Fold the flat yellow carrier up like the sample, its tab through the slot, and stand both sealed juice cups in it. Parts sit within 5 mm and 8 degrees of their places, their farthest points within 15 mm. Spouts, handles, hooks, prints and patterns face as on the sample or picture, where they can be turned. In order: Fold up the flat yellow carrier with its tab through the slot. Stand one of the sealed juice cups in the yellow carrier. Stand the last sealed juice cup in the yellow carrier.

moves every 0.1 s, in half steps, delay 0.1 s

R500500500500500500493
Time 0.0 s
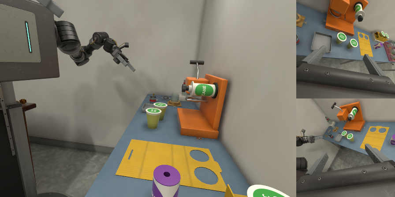C515 R438474354562554557550528418110e396426254 L473514470568559456469470410110e376503517

R505504495504502503500 L510506483498502516500
R512512490507506507486 L527514455493506537500e586414536
R519520482511508510500 L538528429488510555500e634392539
R523524479512508512493 L538542416485510563500
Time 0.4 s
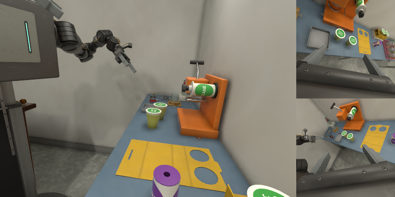C515 R439475353562554557548532418096e396428253 L476516465557567453472462412110e383496521

R523522479514508512500 L528552415485508561500
R519522480512510512494 L514564413484506556500
R517520482513510510500 L502574413483502550500
R517520482513510510494 L494582416484498542500
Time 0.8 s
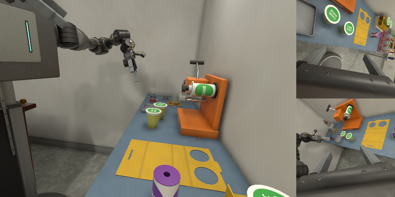C515 R443480349561554558539543419083e398436248 L481527448524578443487444418110e411483523

R519520482513508510500 L487586421483496534500
R519520480512508512494 L482588425484492528500
R519520482512508512500 L476590426485488522500
R517522482513510510494 L472590427486486516500e545510484
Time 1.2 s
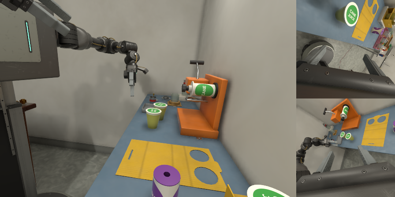C515 R447484346560553559531553421071e398444244 L479544433507575435504434425110e426481520

R519522482513510510500 L470588427484484510500
R519520482513510510495 L472584427485482508500
R519518482512508512500 L470582427487478504500
R519522480512508512495 L470580425488474502500
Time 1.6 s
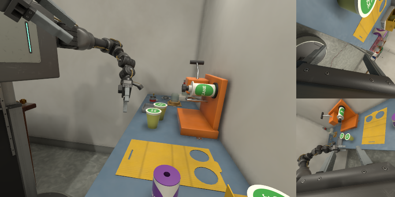C515 R451488342560553560521562425060e397453240 L472564416510569428519428434110e441483514

R519522480512508512500 L470574423488470498500e591544442
R519520480513510510495 L473566419490466497500e584576435
R519520482513510510500 L477558420492462497500e573604423
R519520482513510510496 L481548417493456495500
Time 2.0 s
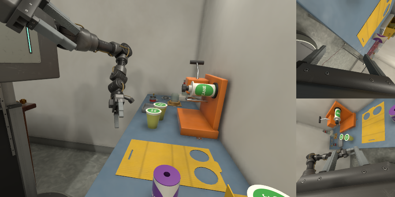C515 R455492338560552561512569429050e396459237 L467576403522565427530424442110e455491505

R519522482512508512500 L487536417495454493500
R519520480512508512497 L495520423497454492500
R519520480513508510500 L500508427501454492500
R517522482513510510500 L503500434503456492500e432690394
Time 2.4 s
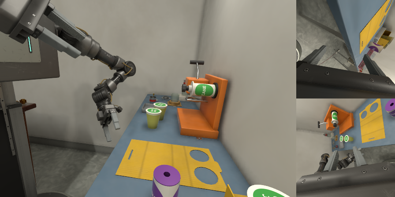C515 R459496335559552562503575434043e395465235 L465583386545561435542421456110e464518487

R516518484511508510500 L506494446503462494500e399676403
R514516486509508509500 L507492463503470494500e378646422
R514514486509506507497 L510488471503476496500e348626434
R514516486511508508500 L514488474505476495500e317618424
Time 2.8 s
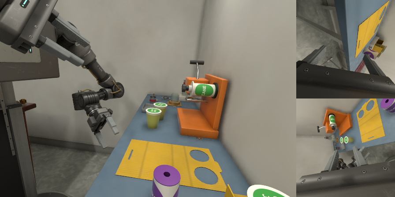C515 R462500332560551562494580440040e394470233 L465582376560560448549420465110e448551469

R516518484511508510500 L520490475505474495500e304604398
R517520482512508512500 L526500475507476495500e347570396
R519520480513508510500 L534510474505480497500e409538416
R521522481513510510500 L544524474503488496500e468514457
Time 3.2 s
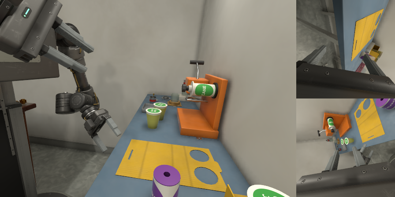C515 R465503329559550563486584447040e393475232 L468581370568561459553421470110e415570452

R523522483512510512500 L550538475e509500493
R521520483512510512500 L554546475500498498500e544492514
R518520484513508510500 L556548474e564484519
R514516488509506507500 L541534482e553486513
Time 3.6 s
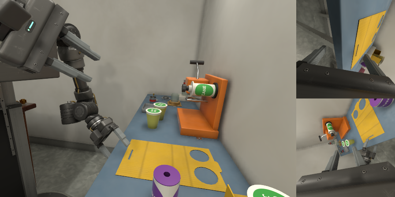C515 R469507325560549563476587456040e391480231 L478589364571560463553420472110e414571447

R507508493 L521516491
hold
L502498502
hold
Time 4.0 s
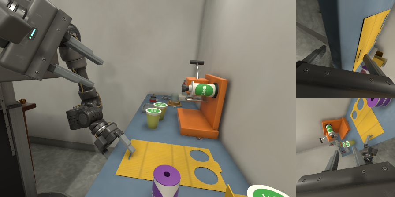C515 R470509324560548564473587459040e391482231 L482592362571560462553420472110e420570449

L502500500502500500500
hold
L500498500
hold
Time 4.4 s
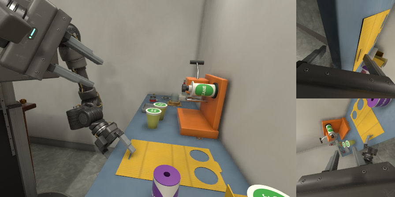C515 R470509324560548564473587459040e391482231 L482592362571560463553420472110e421570448

hold
L500502500
L500506500
L500510500
L500510500
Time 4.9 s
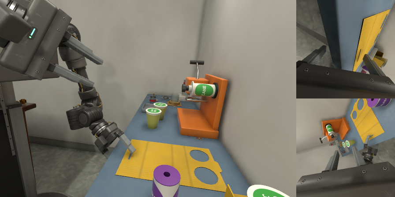C515 R470509324560548564473587459040e391482231 L482593362571560463553420472110e420570449

L500512500
L500512502
L500512502
L500510500
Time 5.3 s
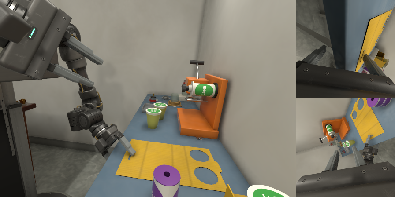C515 R470509324560548564473587459040e391482231 L482595362571560463553420472110e421569449

L500500500
hold
hold
hold
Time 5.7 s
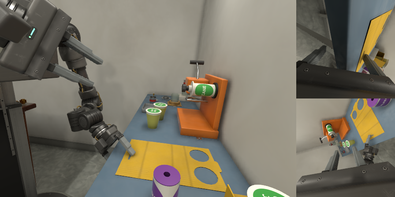C515 R470509324560548564473587459040e391482231 L482595362571560463553420472110e420569450

hold
hold
L498506500
L496510501
L483512504
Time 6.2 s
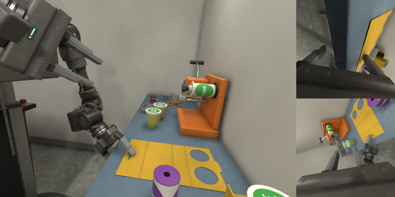C515 R470509324560548564473587459040e391482231 L482595362571560463553420472110e420569450

L467510505
L455510506
L452510507
L454510508
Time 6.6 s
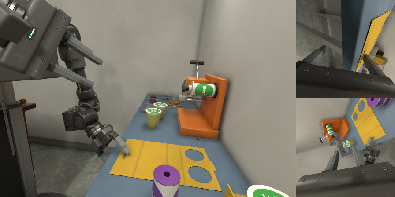C515 R470509324560548564473587459040e391482231 L476595363572558462552419473110e414571450

L454510508
L455510506
L455510506
L454510508
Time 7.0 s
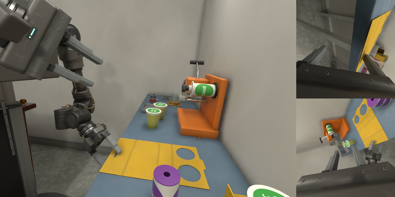C515 R470509324560548564473587459040e391482231 L468595364572558462552419473110e407572449

L456510508
L471510504
L484510502
hold
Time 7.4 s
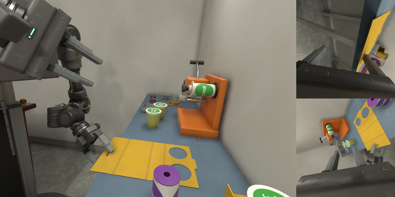C515 R470509324560548564473587459040e391482231 L462595365572558462552419473110e402572450

hold
hold
L496492501501502504500e486502496
L497476506500504502500e474500500
L508462517487508492500
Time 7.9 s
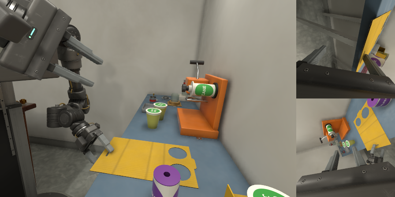C515 R470509324560548564473587459040e391482231 L462595365571559462552419472110e401572449

L514460530476514483460
L518460541467520475460
L518460543463522475460
L518460543463522475460
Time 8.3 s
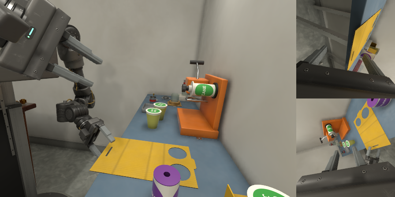C515 R470509324560548564473587459040e391482231 L464587370573546450542411480098e407566466

L515462538465522477460
L509474525478516485460
L503490510491508493460
L500498500498502498460
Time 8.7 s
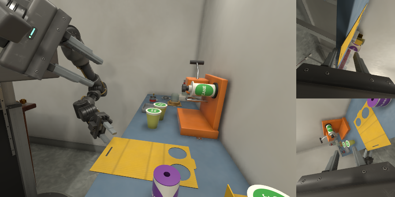C515 R470509324560548564473587459040e391482231 L467580378570522432526404496034e418553486

hold
hold
hold
hold
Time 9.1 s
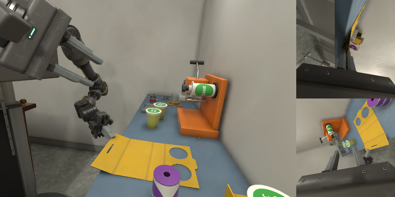C515 R470509324560548564473587459040e391482231 L467580378570521431525403496001e418553486

R502500502 L500498502498498500500
R507506507 L498474502487498494500
R512510514 L496448501475496488500
R516514518 L494432501468496483500
R518514519 L494430503464496481500
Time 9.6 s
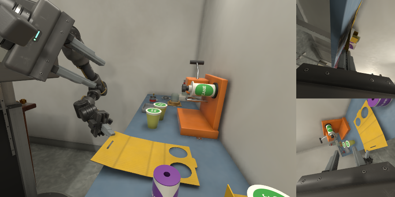C515 R472510325560548564473587459040e392483232 L467575378571512431521402504001e417553486

R518514519 L495432507466500483500
R518514517 L496436516470506486500e510486514
R518514519 L498442526471514488500e528468530
R518514519 L499448534475520490500
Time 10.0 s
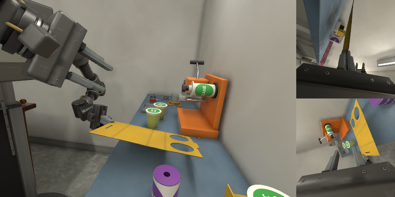C515 R475513329560548564473587459040e397485235 L466562379571489431510404526001e415553487

R518514519 L502456545478528495500
R516514518 L502460555482536497500
R516514518 L503464563484542500500
R518514519 L505466565486544500500
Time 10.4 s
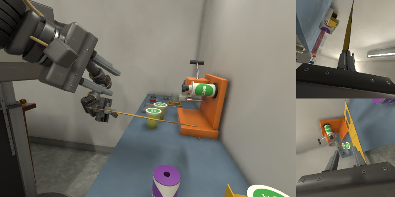C515 R478516332560548564473587459040e400487238 L466553388557475422512408538001e424540497

R518514519 L504468569486544500500
R516512516 L503470565488542500500
R509508511 L502480543492528501500
hold
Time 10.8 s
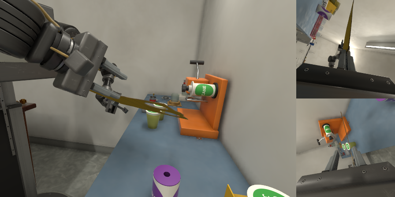C515 R482518336560548564473587459040e404489241 L466546401532467411525412541001e433522507

L500498500498502500500
L498498498
hold
R507506507500500500497
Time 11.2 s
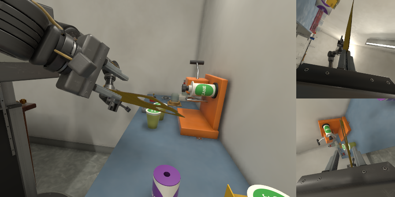C515 R482519336560548564473587459040e405490241 L466545403527466410527413541001e434520508

R518516517
R527524526502500500500
R530526530502500500488
R532526533502500500475
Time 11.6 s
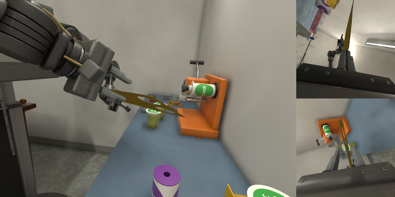C515 R486522340560548564473587460030e409493246 L466545403527466410527413541001e434520508

R532524533 L500500500
R525518526500502500488
hold
R501502504
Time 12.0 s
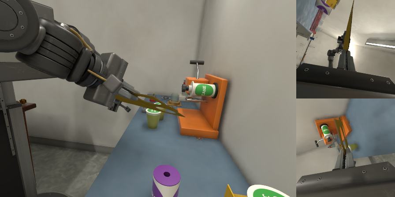C515 R491526345560548564473588460002e412496250 L467545403528466410527413541001e434520508

hold
R498500498493498495500 L503494494501506504500
R499496492480494487500e506470501 L511490491506516515500
R500492488469490479500 L518486490511524522500
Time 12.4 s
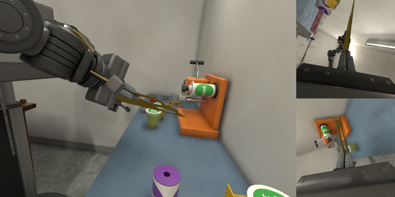C515 R491526345560549564475587457002e413493250 L467545403527468409530413540001e435517508

R498492486465486477500 L520484489513528524500
R496494487465484479500 L518484486513526524500
R496494487465482479500 L516484486513526524500
R495494489465480479500 L514484488513526524500
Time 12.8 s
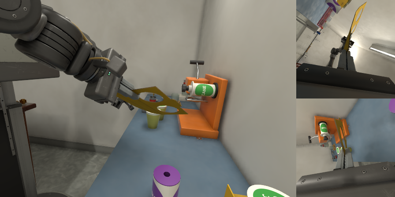C515 R491525343561553558489579439002e413488250 L470543402517478404547416528001e440510509

R495496491464478481500 L514484488513524524500
R497496494466476481500 L512484488513522522500
R495496493466476481500 L510484487513522520500
R495496493468476481500 L508486487513522520500
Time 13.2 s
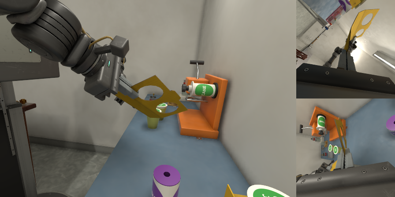C515 R491523341560558555509563423002e414481251 L473541400505489401563423512001e444502509

R495494493469474479500 L506486487513520520500
R495498495469472479500 L506486489513520520500
R497496495469472479500 L504486488512518518500
R496496497470472482500 L502488488512518518500
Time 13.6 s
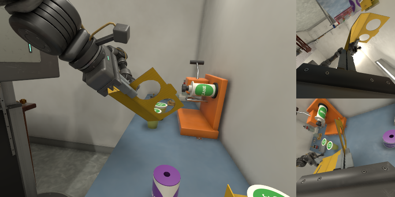C515 R489523340558562553533541415002e415474251 L475538397492499400575434495001e448497509

R496498497472472482500e499466504 L502488488512516518500
R494498499472470482500 L499488490512516518500
R494498499473470480500 L497488490512514518500
R494496501475470480500 L497488490510514516500
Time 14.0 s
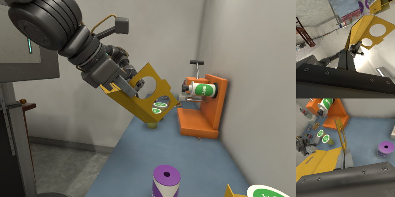C515 R488522339555564553552524418002e415470252 L476536395484506401581443484001e449497508

R494500501475468480500 L495490489510512516500
R494498501476468481500 L495490489510512516500
R494498503476468481500 L493490491510510516500
R494498503478468481500 L493490491510510516500
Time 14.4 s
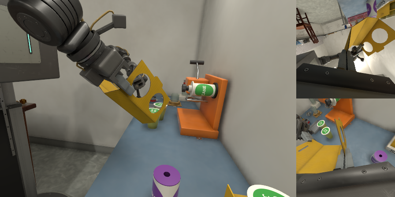C515 R487522340552566555570503429002e414467252 L475534393476511403585454474001e451497507

R493496507478466481500 L491490491510508516500
R493494509478466481500 L491490491510508516500
R490494511478466481500 L489490492510508514500
R491496509480466481500 L489490492508506513500
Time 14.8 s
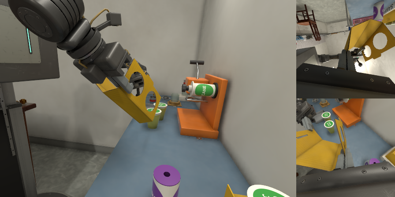C515 R486521341547567557584485448002e414464253 L474532392470515406588466467001e453498506

R491496509480466481500 L487490492508506513500
R490494511482466481500 L485492492508504515500
R490492515483466479500 L485490494508504513500
R488492516483466479500 L485490494508504513500
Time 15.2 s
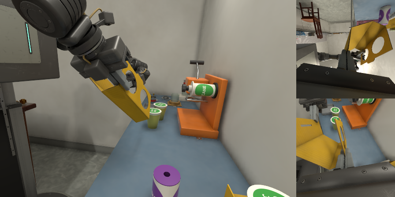C515 R484519343542568560591469472002e414461253 L472531390466518408590477462001e454498505

R488494516483464479500 L485490494508504513500
R486496516485464480500 L483492494508502515500
R486494516485464480500 L483492494506502513500
R481494518485466480500 L480492495506500513500
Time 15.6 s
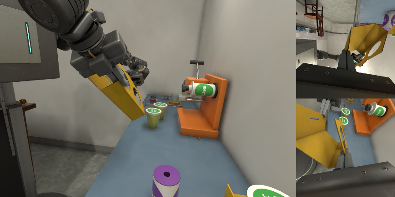C515 R481518346536568564589455498002e415459255 L469529390463520409591488460001e454498504

R479494517487464478500 L480492495506500513500
R479496517489464478500 L480492495506500515500
R480496515489464478500e503478510 L480492495506500515500
R478496515489464478500 L478492495504498515500
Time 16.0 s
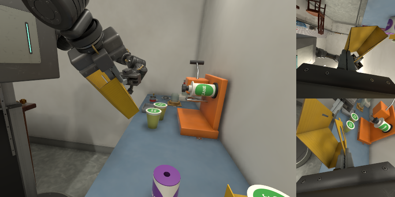C515 R477516349529568567579443523002e415457256 L466528389461520410592499460001e454497505

R476498515491464479500 L478492497504498513500
R480500513492472483500 L482492497503498510500
R489500507495484489500
L496496497500500502500
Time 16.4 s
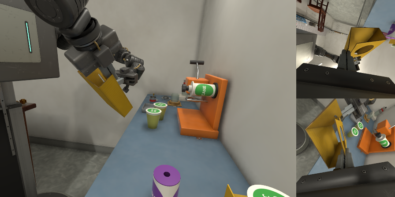C515 R473515351522568570563435543002e415454257 L462527389461520410592509462001e453495506

hold
R502502502498502500500
hold
R504504499496500497500 L503500496501506504500
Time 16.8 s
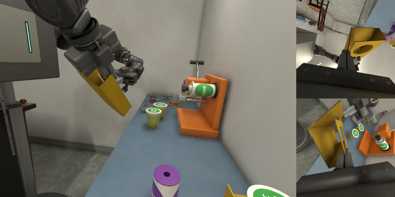C515 R473515351521568570561434545002e415453257 L462527389461520410592510462001e453495506

R506504497497500495500 L507500493503512510500
R508504497 L509500491504516515500
L509500491504516515500
L509500493504514515500
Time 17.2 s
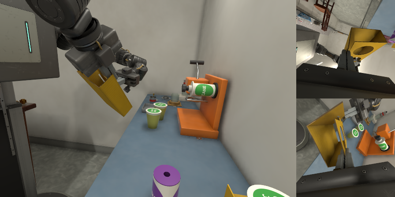C515 R474515351521568570559434546002e415454257 L463527388454520414588517456001e456499503

L507500493502514514500
L507502491504516517500
L510502489504518517500
R502504500 L512502490503518519500
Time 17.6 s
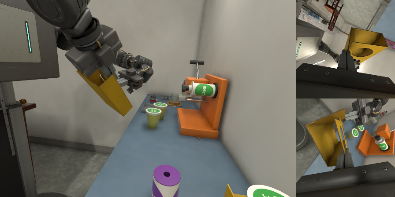C515 R473515351521568570559434546002e415454257 L465527387443517419581527449001e461505497

L510502489504518517500
R500502502498502500500 L505502493502512512500
R500502502
hold
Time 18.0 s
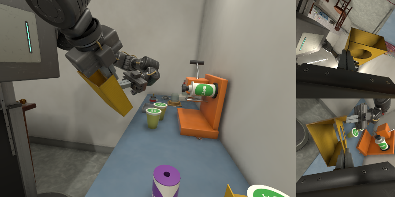C515 R474516350521568570559434546002e415454257 L467528386435513425573536442001e467509489

hold
R500502502498502500516
L499498496
hold
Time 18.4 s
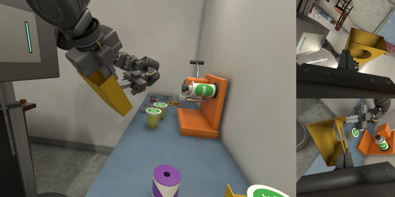C515 R474516351521568570560434546003e415454257 L467528386435513425573536442001e467509489

hold
hold
R500498500
R499494496 L501506504
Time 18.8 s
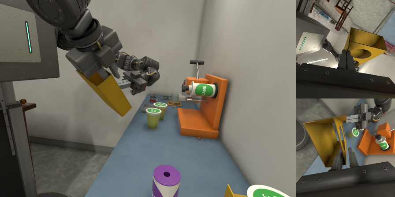C515 R474516351522569569560434546018e415453257 L466528385434513426573536442001e467509488

R496486485 L504514515
R493478477 L507522521
R491474475 L509524523
R488476468500500500540 L511532510506496497500
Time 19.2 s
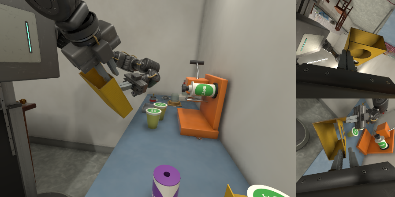C515 R473513348522569569560434546018e414452256 L467531388435512425573536442001e467508489

R486482456500500500540 L514544486513486492500
R481490437500500500540 L517556464520478487500
R475496420500500500540 L521560452522474485500
R476498428500500500540 L523560449524474485500
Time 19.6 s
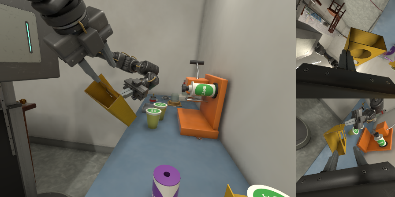C515 R470510338522569569560434546052e408450250 L470540385443523421580536453001e466510489

R486500458500500500540 L523558451526472486500
R495502489500498502536 L523554455527472484500
L526548461525472483500e508508485
R501500504500500500500 L525540465525472483500
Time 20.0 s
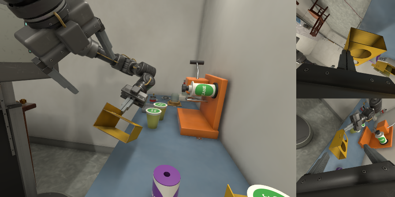C515 R467510331522569569560434546109e401450244 L475551375462543418591534475001e467513486

L523532469525472483500
L520526471525474483500
L522520475527474484500
L523516481526472486500
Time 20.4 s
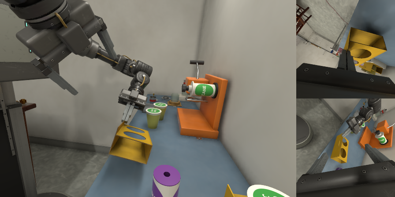C515 R467510331522568570560434546110e401450244 L479558369482559421597526497001e470515482

L523514481524472485500
L521514481525472483500
L521512481525474483500
L523510483525474483500
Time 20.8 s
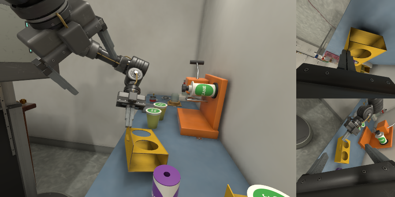C515 R467510331522568569560434546110e401450244 L484561365503573431597514519001e474516475

L523512483524474485500
L518518486520478487500
L509528491513486492500
L505532497
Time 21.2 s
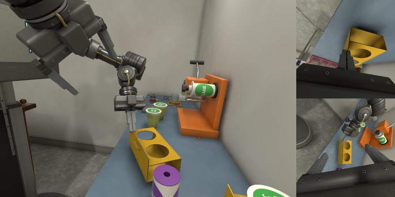C515 R467510331522568569560434546110e401450244 L488564362520581445593502536001e481516462

L500524500502498498500
L500514502500500500517
L500510502502500500500
hold
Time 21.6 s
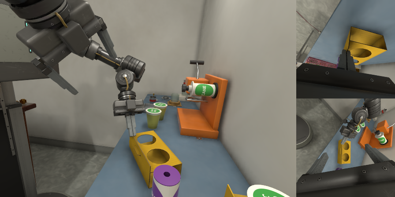C515 R467510331522568569560434546110e401450244 L488568362522581445593500537005e480519460

hold
hold
hold
hold
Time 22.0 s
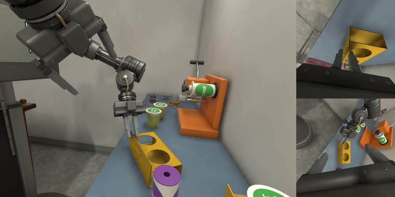C515 R467510331522568570560434546110e401450244 L488568362522581446593500537017e480519460

hold
hold
L497472508
L494448517500502500505
L498440530505510495500e521434521
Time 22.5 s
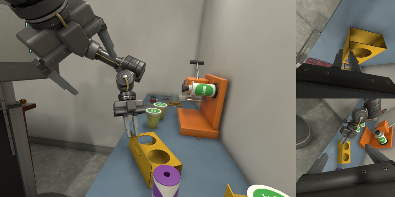C515 R468510331522568570560434546110e401450244 L488567362522582446593500537017e481518460

L504452543507522491513e511430536
L514464559512538484500
L518476571517550480509
L521482578519554476500
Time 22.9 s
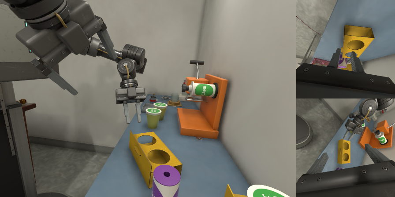C515 R467510331522568570560434546110e401450244 L489556372519583448598490519037e482504470

L521484578519556476508
L521484578519556476500
L521484578519556476509
L523486578520554475500
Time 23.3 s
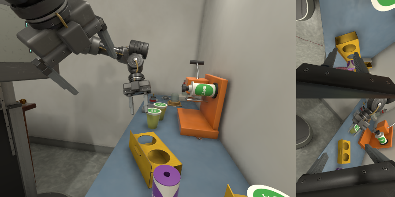C515 R467510331522568570560434546110e401450244 L493553386514587452596476485047e478499479

L523488578520554473508
L526488576520552471500
L526490574521550469509
L526492576521550467500
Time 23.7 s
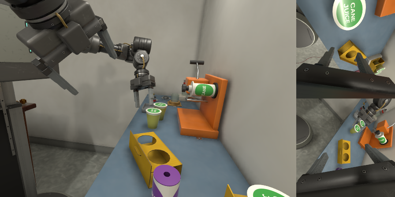C515 R467510331522568570560434546110e401450244 L498550403514590459575463445071e472492489

L526492576521550467509
L526492574521550465500
L526494572519548464508
L524496570519548464500
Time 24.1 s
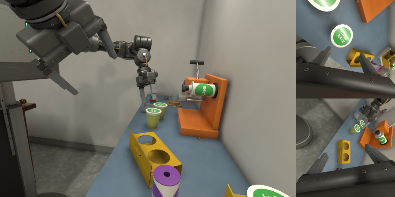C515 R467510331522568570560434546110e401450244 L503549416522591465546459421082e466489496

L526496570521548463505
L527500568524544461500
L525504566526540459500
L524510562530536460500
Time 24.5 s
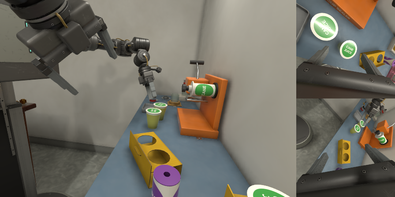C515 R467510331522568570560434546110e401450244 L508549430534589469509465407095e457484505

L524514560534532458500
L524516556535528454500
L521516549532526456500
L513510534522516471500
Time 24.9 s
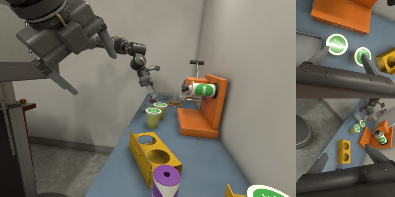C515 R467510331522568570560434546110e401450244 L513551442553582478480487403095e448480510

hold
hold
L500500498
hold
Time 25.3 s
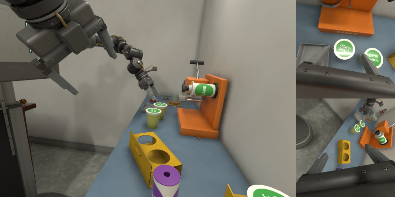C515 R467510331522568569560434546110e401450244 L515552446562577482472500404095e445478512

L504510499
L516526498
L525540495
L527542494
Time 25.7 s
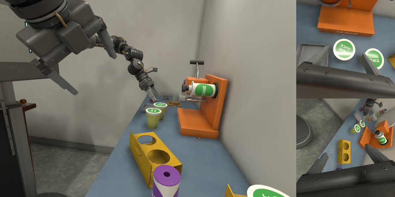C515 R467510331522568569560434546110e401450244 L516554446562577482472500404095e446479512

L525540493
L523532493
L517522494
L508512497
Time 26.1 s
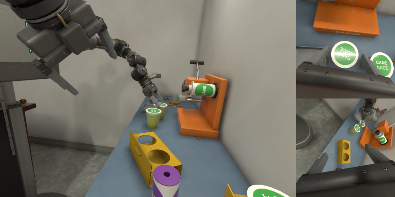C515 R468510331522568569560434546110e401450244 L521562445562577482472500404095e450484509

hold
hold
L498498500500500500479
hold
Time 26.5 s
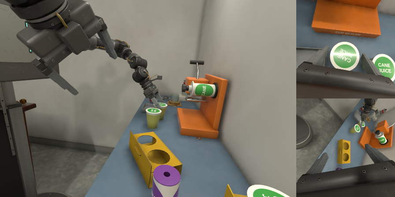C515 R467510331522568569560434546110e401450244 L522564445562577482472500404095e451485509

hold
hold
hold
hold
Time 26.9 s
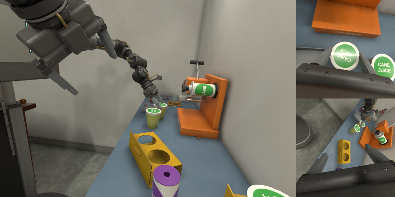C515 R467510331522568569560434546110e401450244 L522564444562577482472500404076e451485509

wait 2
L500454498500514500500
L501410496500530500500
L501380496500538498500
L493384491500538498500
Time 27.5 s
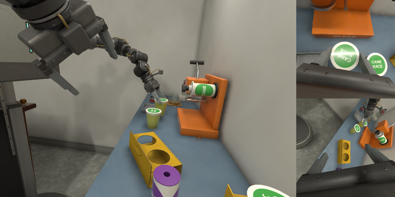C515 R468510331522568569560434546110e401450244 L523553444559577474460500408076e448482510

L492404471500542500500
L490430444500546500500
L486464411500552500500
L481484390500554500500
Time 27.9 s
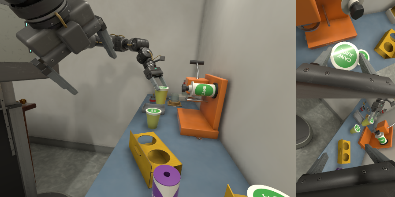C515 R467510331522568569560434546110e401450244 L520537437549577459435500424076e446477512

L477496378500558500500e571540455
L478498384500554500500e570532449
L484496425500536500500e545518464
L492498469
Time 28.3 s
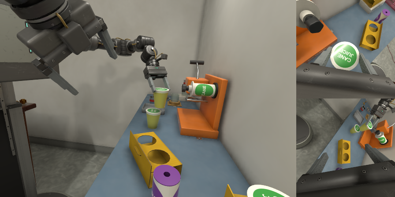C515 R468510331522568569560434546110e401450244 L517536414530577444412500452076e458484504

L496498497
hold
hold
hold
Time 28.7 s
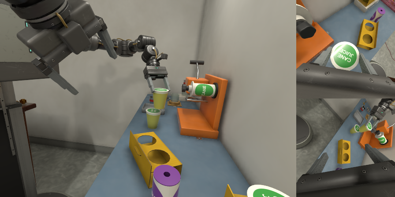C515 R467510331522568569560434546110e401450244 L516536413529577443411500455076e460485502

L492502456498520500500
L482504413498542500500
L476506385500554500500
L476506384500556498500
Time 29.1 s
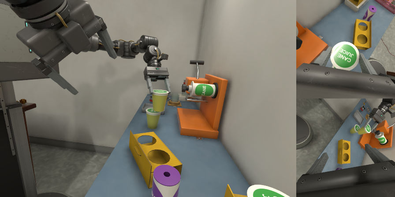C515 R467510331522569569560434546110e401450244 L514536402518576438404500471076e465487497

L478506386500556498500
L479504392500554500500
L483502393500552500500
L487504393500552500500
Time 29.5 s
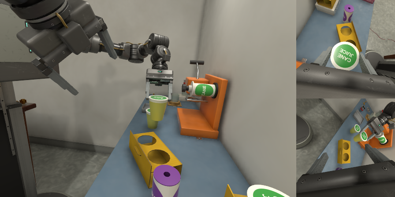C515 R467510331522569569560434546110e401450244 L509538378491577436401500513076e483493473

L489506389500554500500e559476367
L491506390500554500500e554450360
L495502392500552500500e541434352
L496504396500552500500e525432336
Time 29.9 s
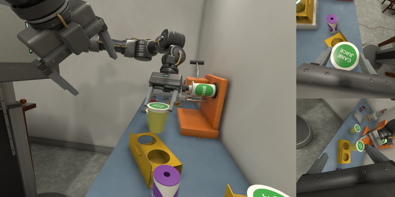C515 R468510331522568569560434546110e401450244 L508540358471576442410499544076e491489452

L499512405500550498500e512434328
L501522419500546498500e494442329
L503542452500538498500e485470363
L501564482498530498500e483500407
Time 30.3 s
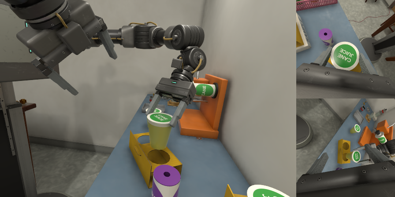C515 R468510331522568569560434546110e401450244 L508543341454576455430499572076e494476419

L500576500500520500500e489518446
L499574506500510500500
L501564504
L500550500
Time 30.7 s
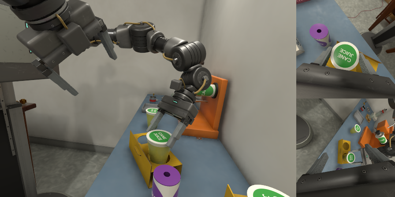C515 R467510331522568569560434546110e401451244 L508557340449576461440500580076e492478405

L498536500
L498520502500500500514
L500508502
hold
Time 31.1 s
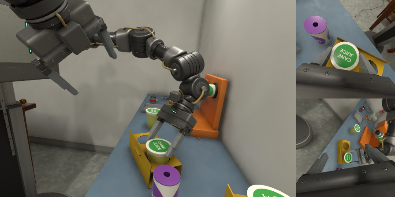C515 R467510331522568570560434546110e401450244 L508563340449576461440500580080e491483404

hold
hold
hold
L509472507
L520444517
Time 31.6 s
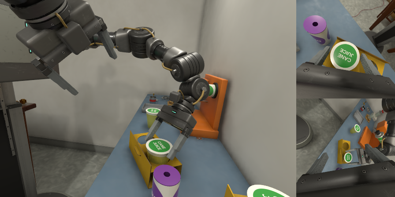C515 R467510331522568570560434546110e401450244 L508564340449576461440500580090e491484403

L523428523
L516436531500496500500
L493450550500490500500
L472466573500482500503
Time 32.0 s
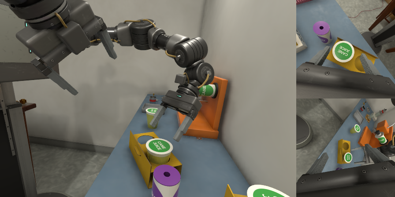C515 R467510331522568570560434546110e401450244 L512551345450577460438500579090e492475407

L457474591500476500500
L454478597500474500500
L456484597500474500500
L462488598500472500500
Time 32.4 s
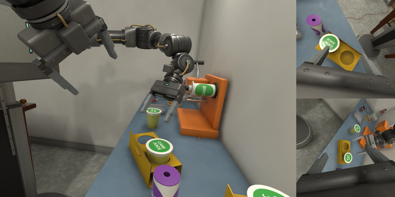C515 R467510331522568569560434546110e401450244 L503546364458577452425500566093e493474446

L472492599500470502500
L481496604500470502503
L489502608500470502500
L495506608500468500500
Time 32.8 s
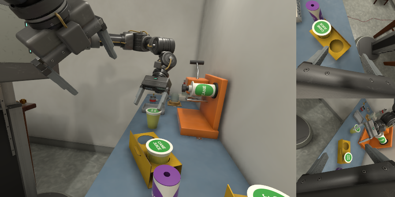C515 R467510331522568570560434546110e401451244 L499545382467577445414500552096e487476467

L505510606500468500500
L514512603500470500500
L526518601500470502500
L534524600500470502500
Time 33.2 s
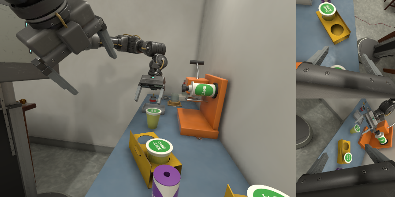C515 R467510331522568570560434546110e401451244 L500547402480577439405500532096e474479488

L543528597500470500500
L544528591500472500500
L530520561500482500500
L513508524502492500500
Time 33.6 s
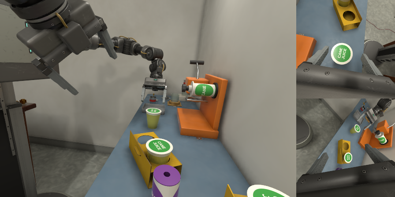C515 R467510331522568569560434546110e401450244 L508552421492576436401500513096e464481499

hold
hold
hold
hold
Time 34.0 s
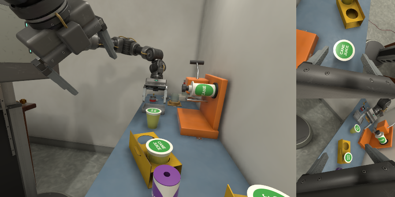C515 R467510331522568570560434546110e401450244 L509553422493577436401500511096e463481500

L499518492
L500536484
L499544478
L499540478
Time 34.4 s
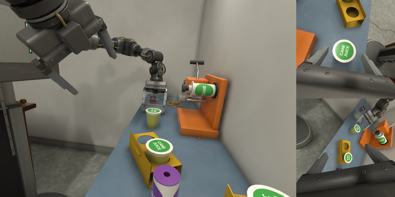C515 R467510331522568569560434546110e401450244 L509558420492577436401499511096e465483498

L499534478
L497528481
L498516488
hold
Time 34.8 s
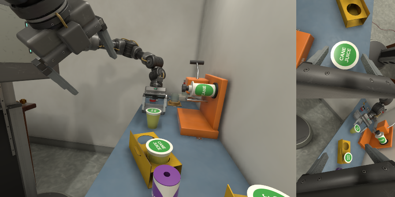C515 R467510331522568569560434546110e401450244 L509563416492577436401499511096e467485496

hold
L500498500498500498478
hold
L500500500500500500500
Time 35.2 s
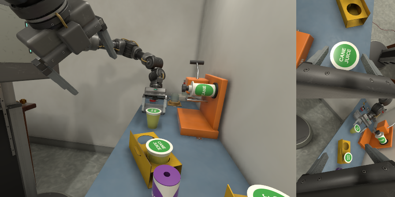C515 R467510331522568569560434546110e401450244 L509564416493576436401500511096e467485496

hold
hold
hold
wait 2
L500456500500496500500e490480511
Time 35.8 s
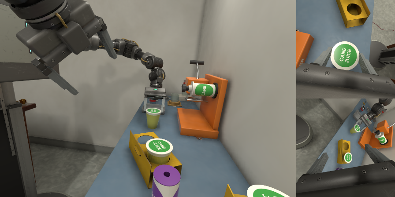C515 R467510331522568569560434546110e401450244 L509564416493577436401500511076e467485496

L500412498500490500500e481468522
L499386492500488500500
L492398483500486500500
L492424454500484500500
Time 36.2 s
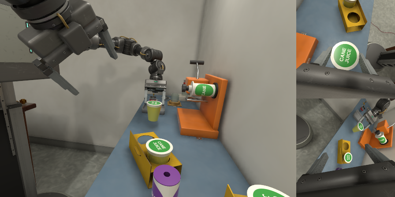C515 R468510331522568569560434546110e401450244 L509551416496577436400500506076e464481499

L492456426500480500500
L490482402500478500500
L486492397498478500500
L488496428498486500500
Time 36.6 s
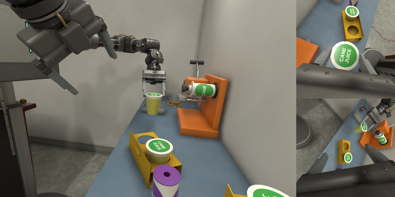C515 R468510331522568569560434546110e401450244 L507541403504577437400500493076e466479496

hold
hold
hold
hold
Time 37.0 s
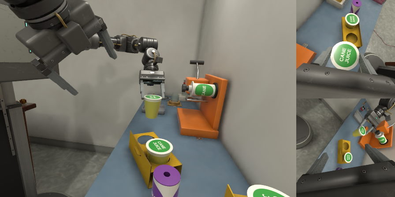C515 R467510331522568569560434546110e401450244 L506540394508577436401500487076e470479492

hold
L500498498
hold
hold
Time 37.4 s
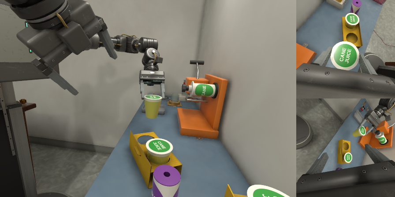C515 R467510331522568570560434546110e401450244 L506540394508577436401500487076e470479492

L498498500
hold
hold
hold
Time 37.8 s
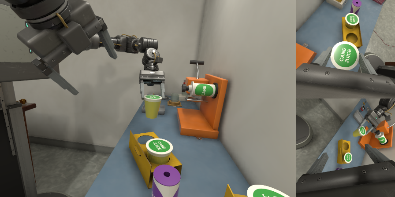C515 R468510331522568569560434546110e401450244 L506540394508577436401500487076e470479492

L494498457500490500500e524494475
L490498414500480500500e547490440
L484496385500474500500
L484498385500474500500
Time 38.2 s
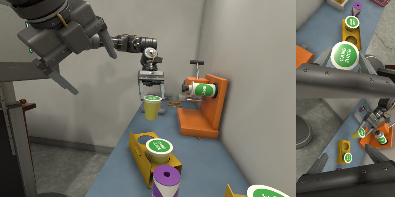C515 R467510332522569569560434546110e401450244 L505540386512577437402500481076e475478487

L485502391498476498500
L487512407498478498500
L490536442498484500500
L494560473500490500500
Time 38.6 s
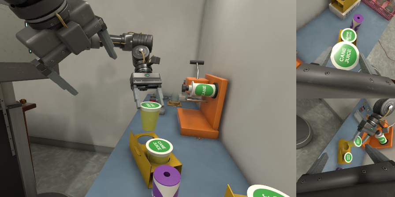C515 R467510331522568569560434546110e401450244 L502541365523577440407500464076e486478468

L499576496500494500500
L500576502
L499568504e496540501
L500556502e496530497
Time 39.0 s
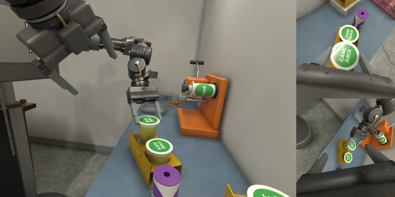C515 R468510331522568569560434546110e401450244 L502555361526577441409500459076e488487463

L498536500
L498520500500500500514
hold
hold
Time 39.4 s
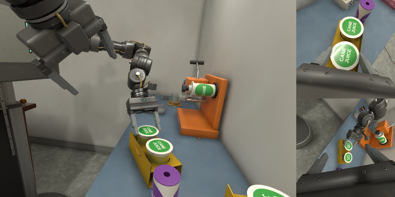C515 R468510331522568569560434546110e401450244 L502563361526576441409500460076e488492463

hold
hold
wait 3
L500500502
hold
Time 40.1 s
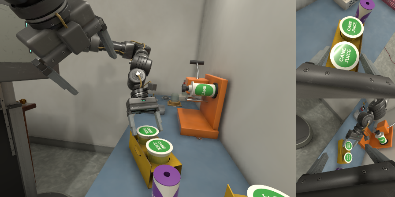C515 R467510331522568569560434546110e401450244 L502563362526576441409500460090e488492463

hold
hold
L494476511
L491452521
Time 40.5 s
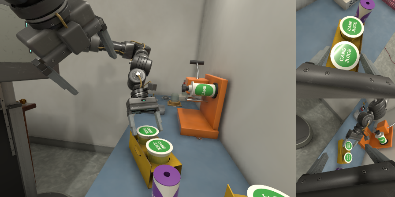C515 R467510331522568569560434546110e401450244 L502563362526577441409500460090e488492463

L488434527
L490434527500500500513
L504432527
L522428527500500500520
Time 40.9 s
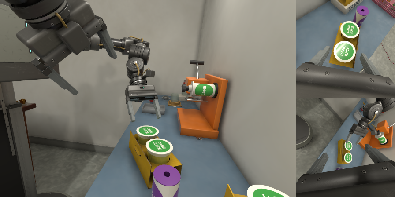C515 R467510331522568570560434546110e401450244 L500549368526576441409500459093e485484470

L539422528
L540424528
L530448518e492464513
Le497482504
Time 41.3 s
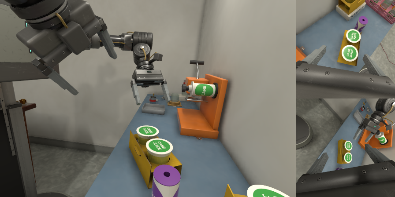C515 R467510331522568570560434546110e401450244 L506536372526576441409500459110e483477474

L502498500
hold
hold
hold
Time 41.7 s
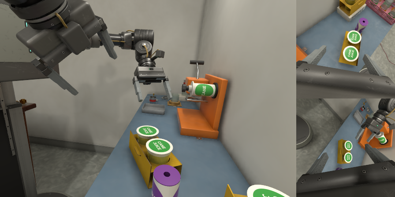C515 R467510331522568570560434546110e401450244 L507535373526576441409500460110e483475475

hold
hold
hold
hold
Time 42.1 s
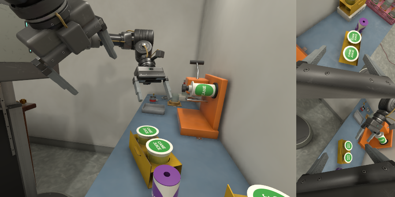C515 R467510331522568569560434546110e401450244 L507535373526576441409500460110e483475475

hold
hold
hold
hold
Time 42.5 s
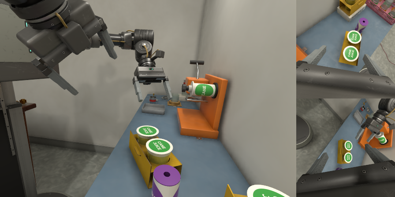C515 R467510331522568569560434546110e401450244 L507535373526576441409500460110e483475475

done
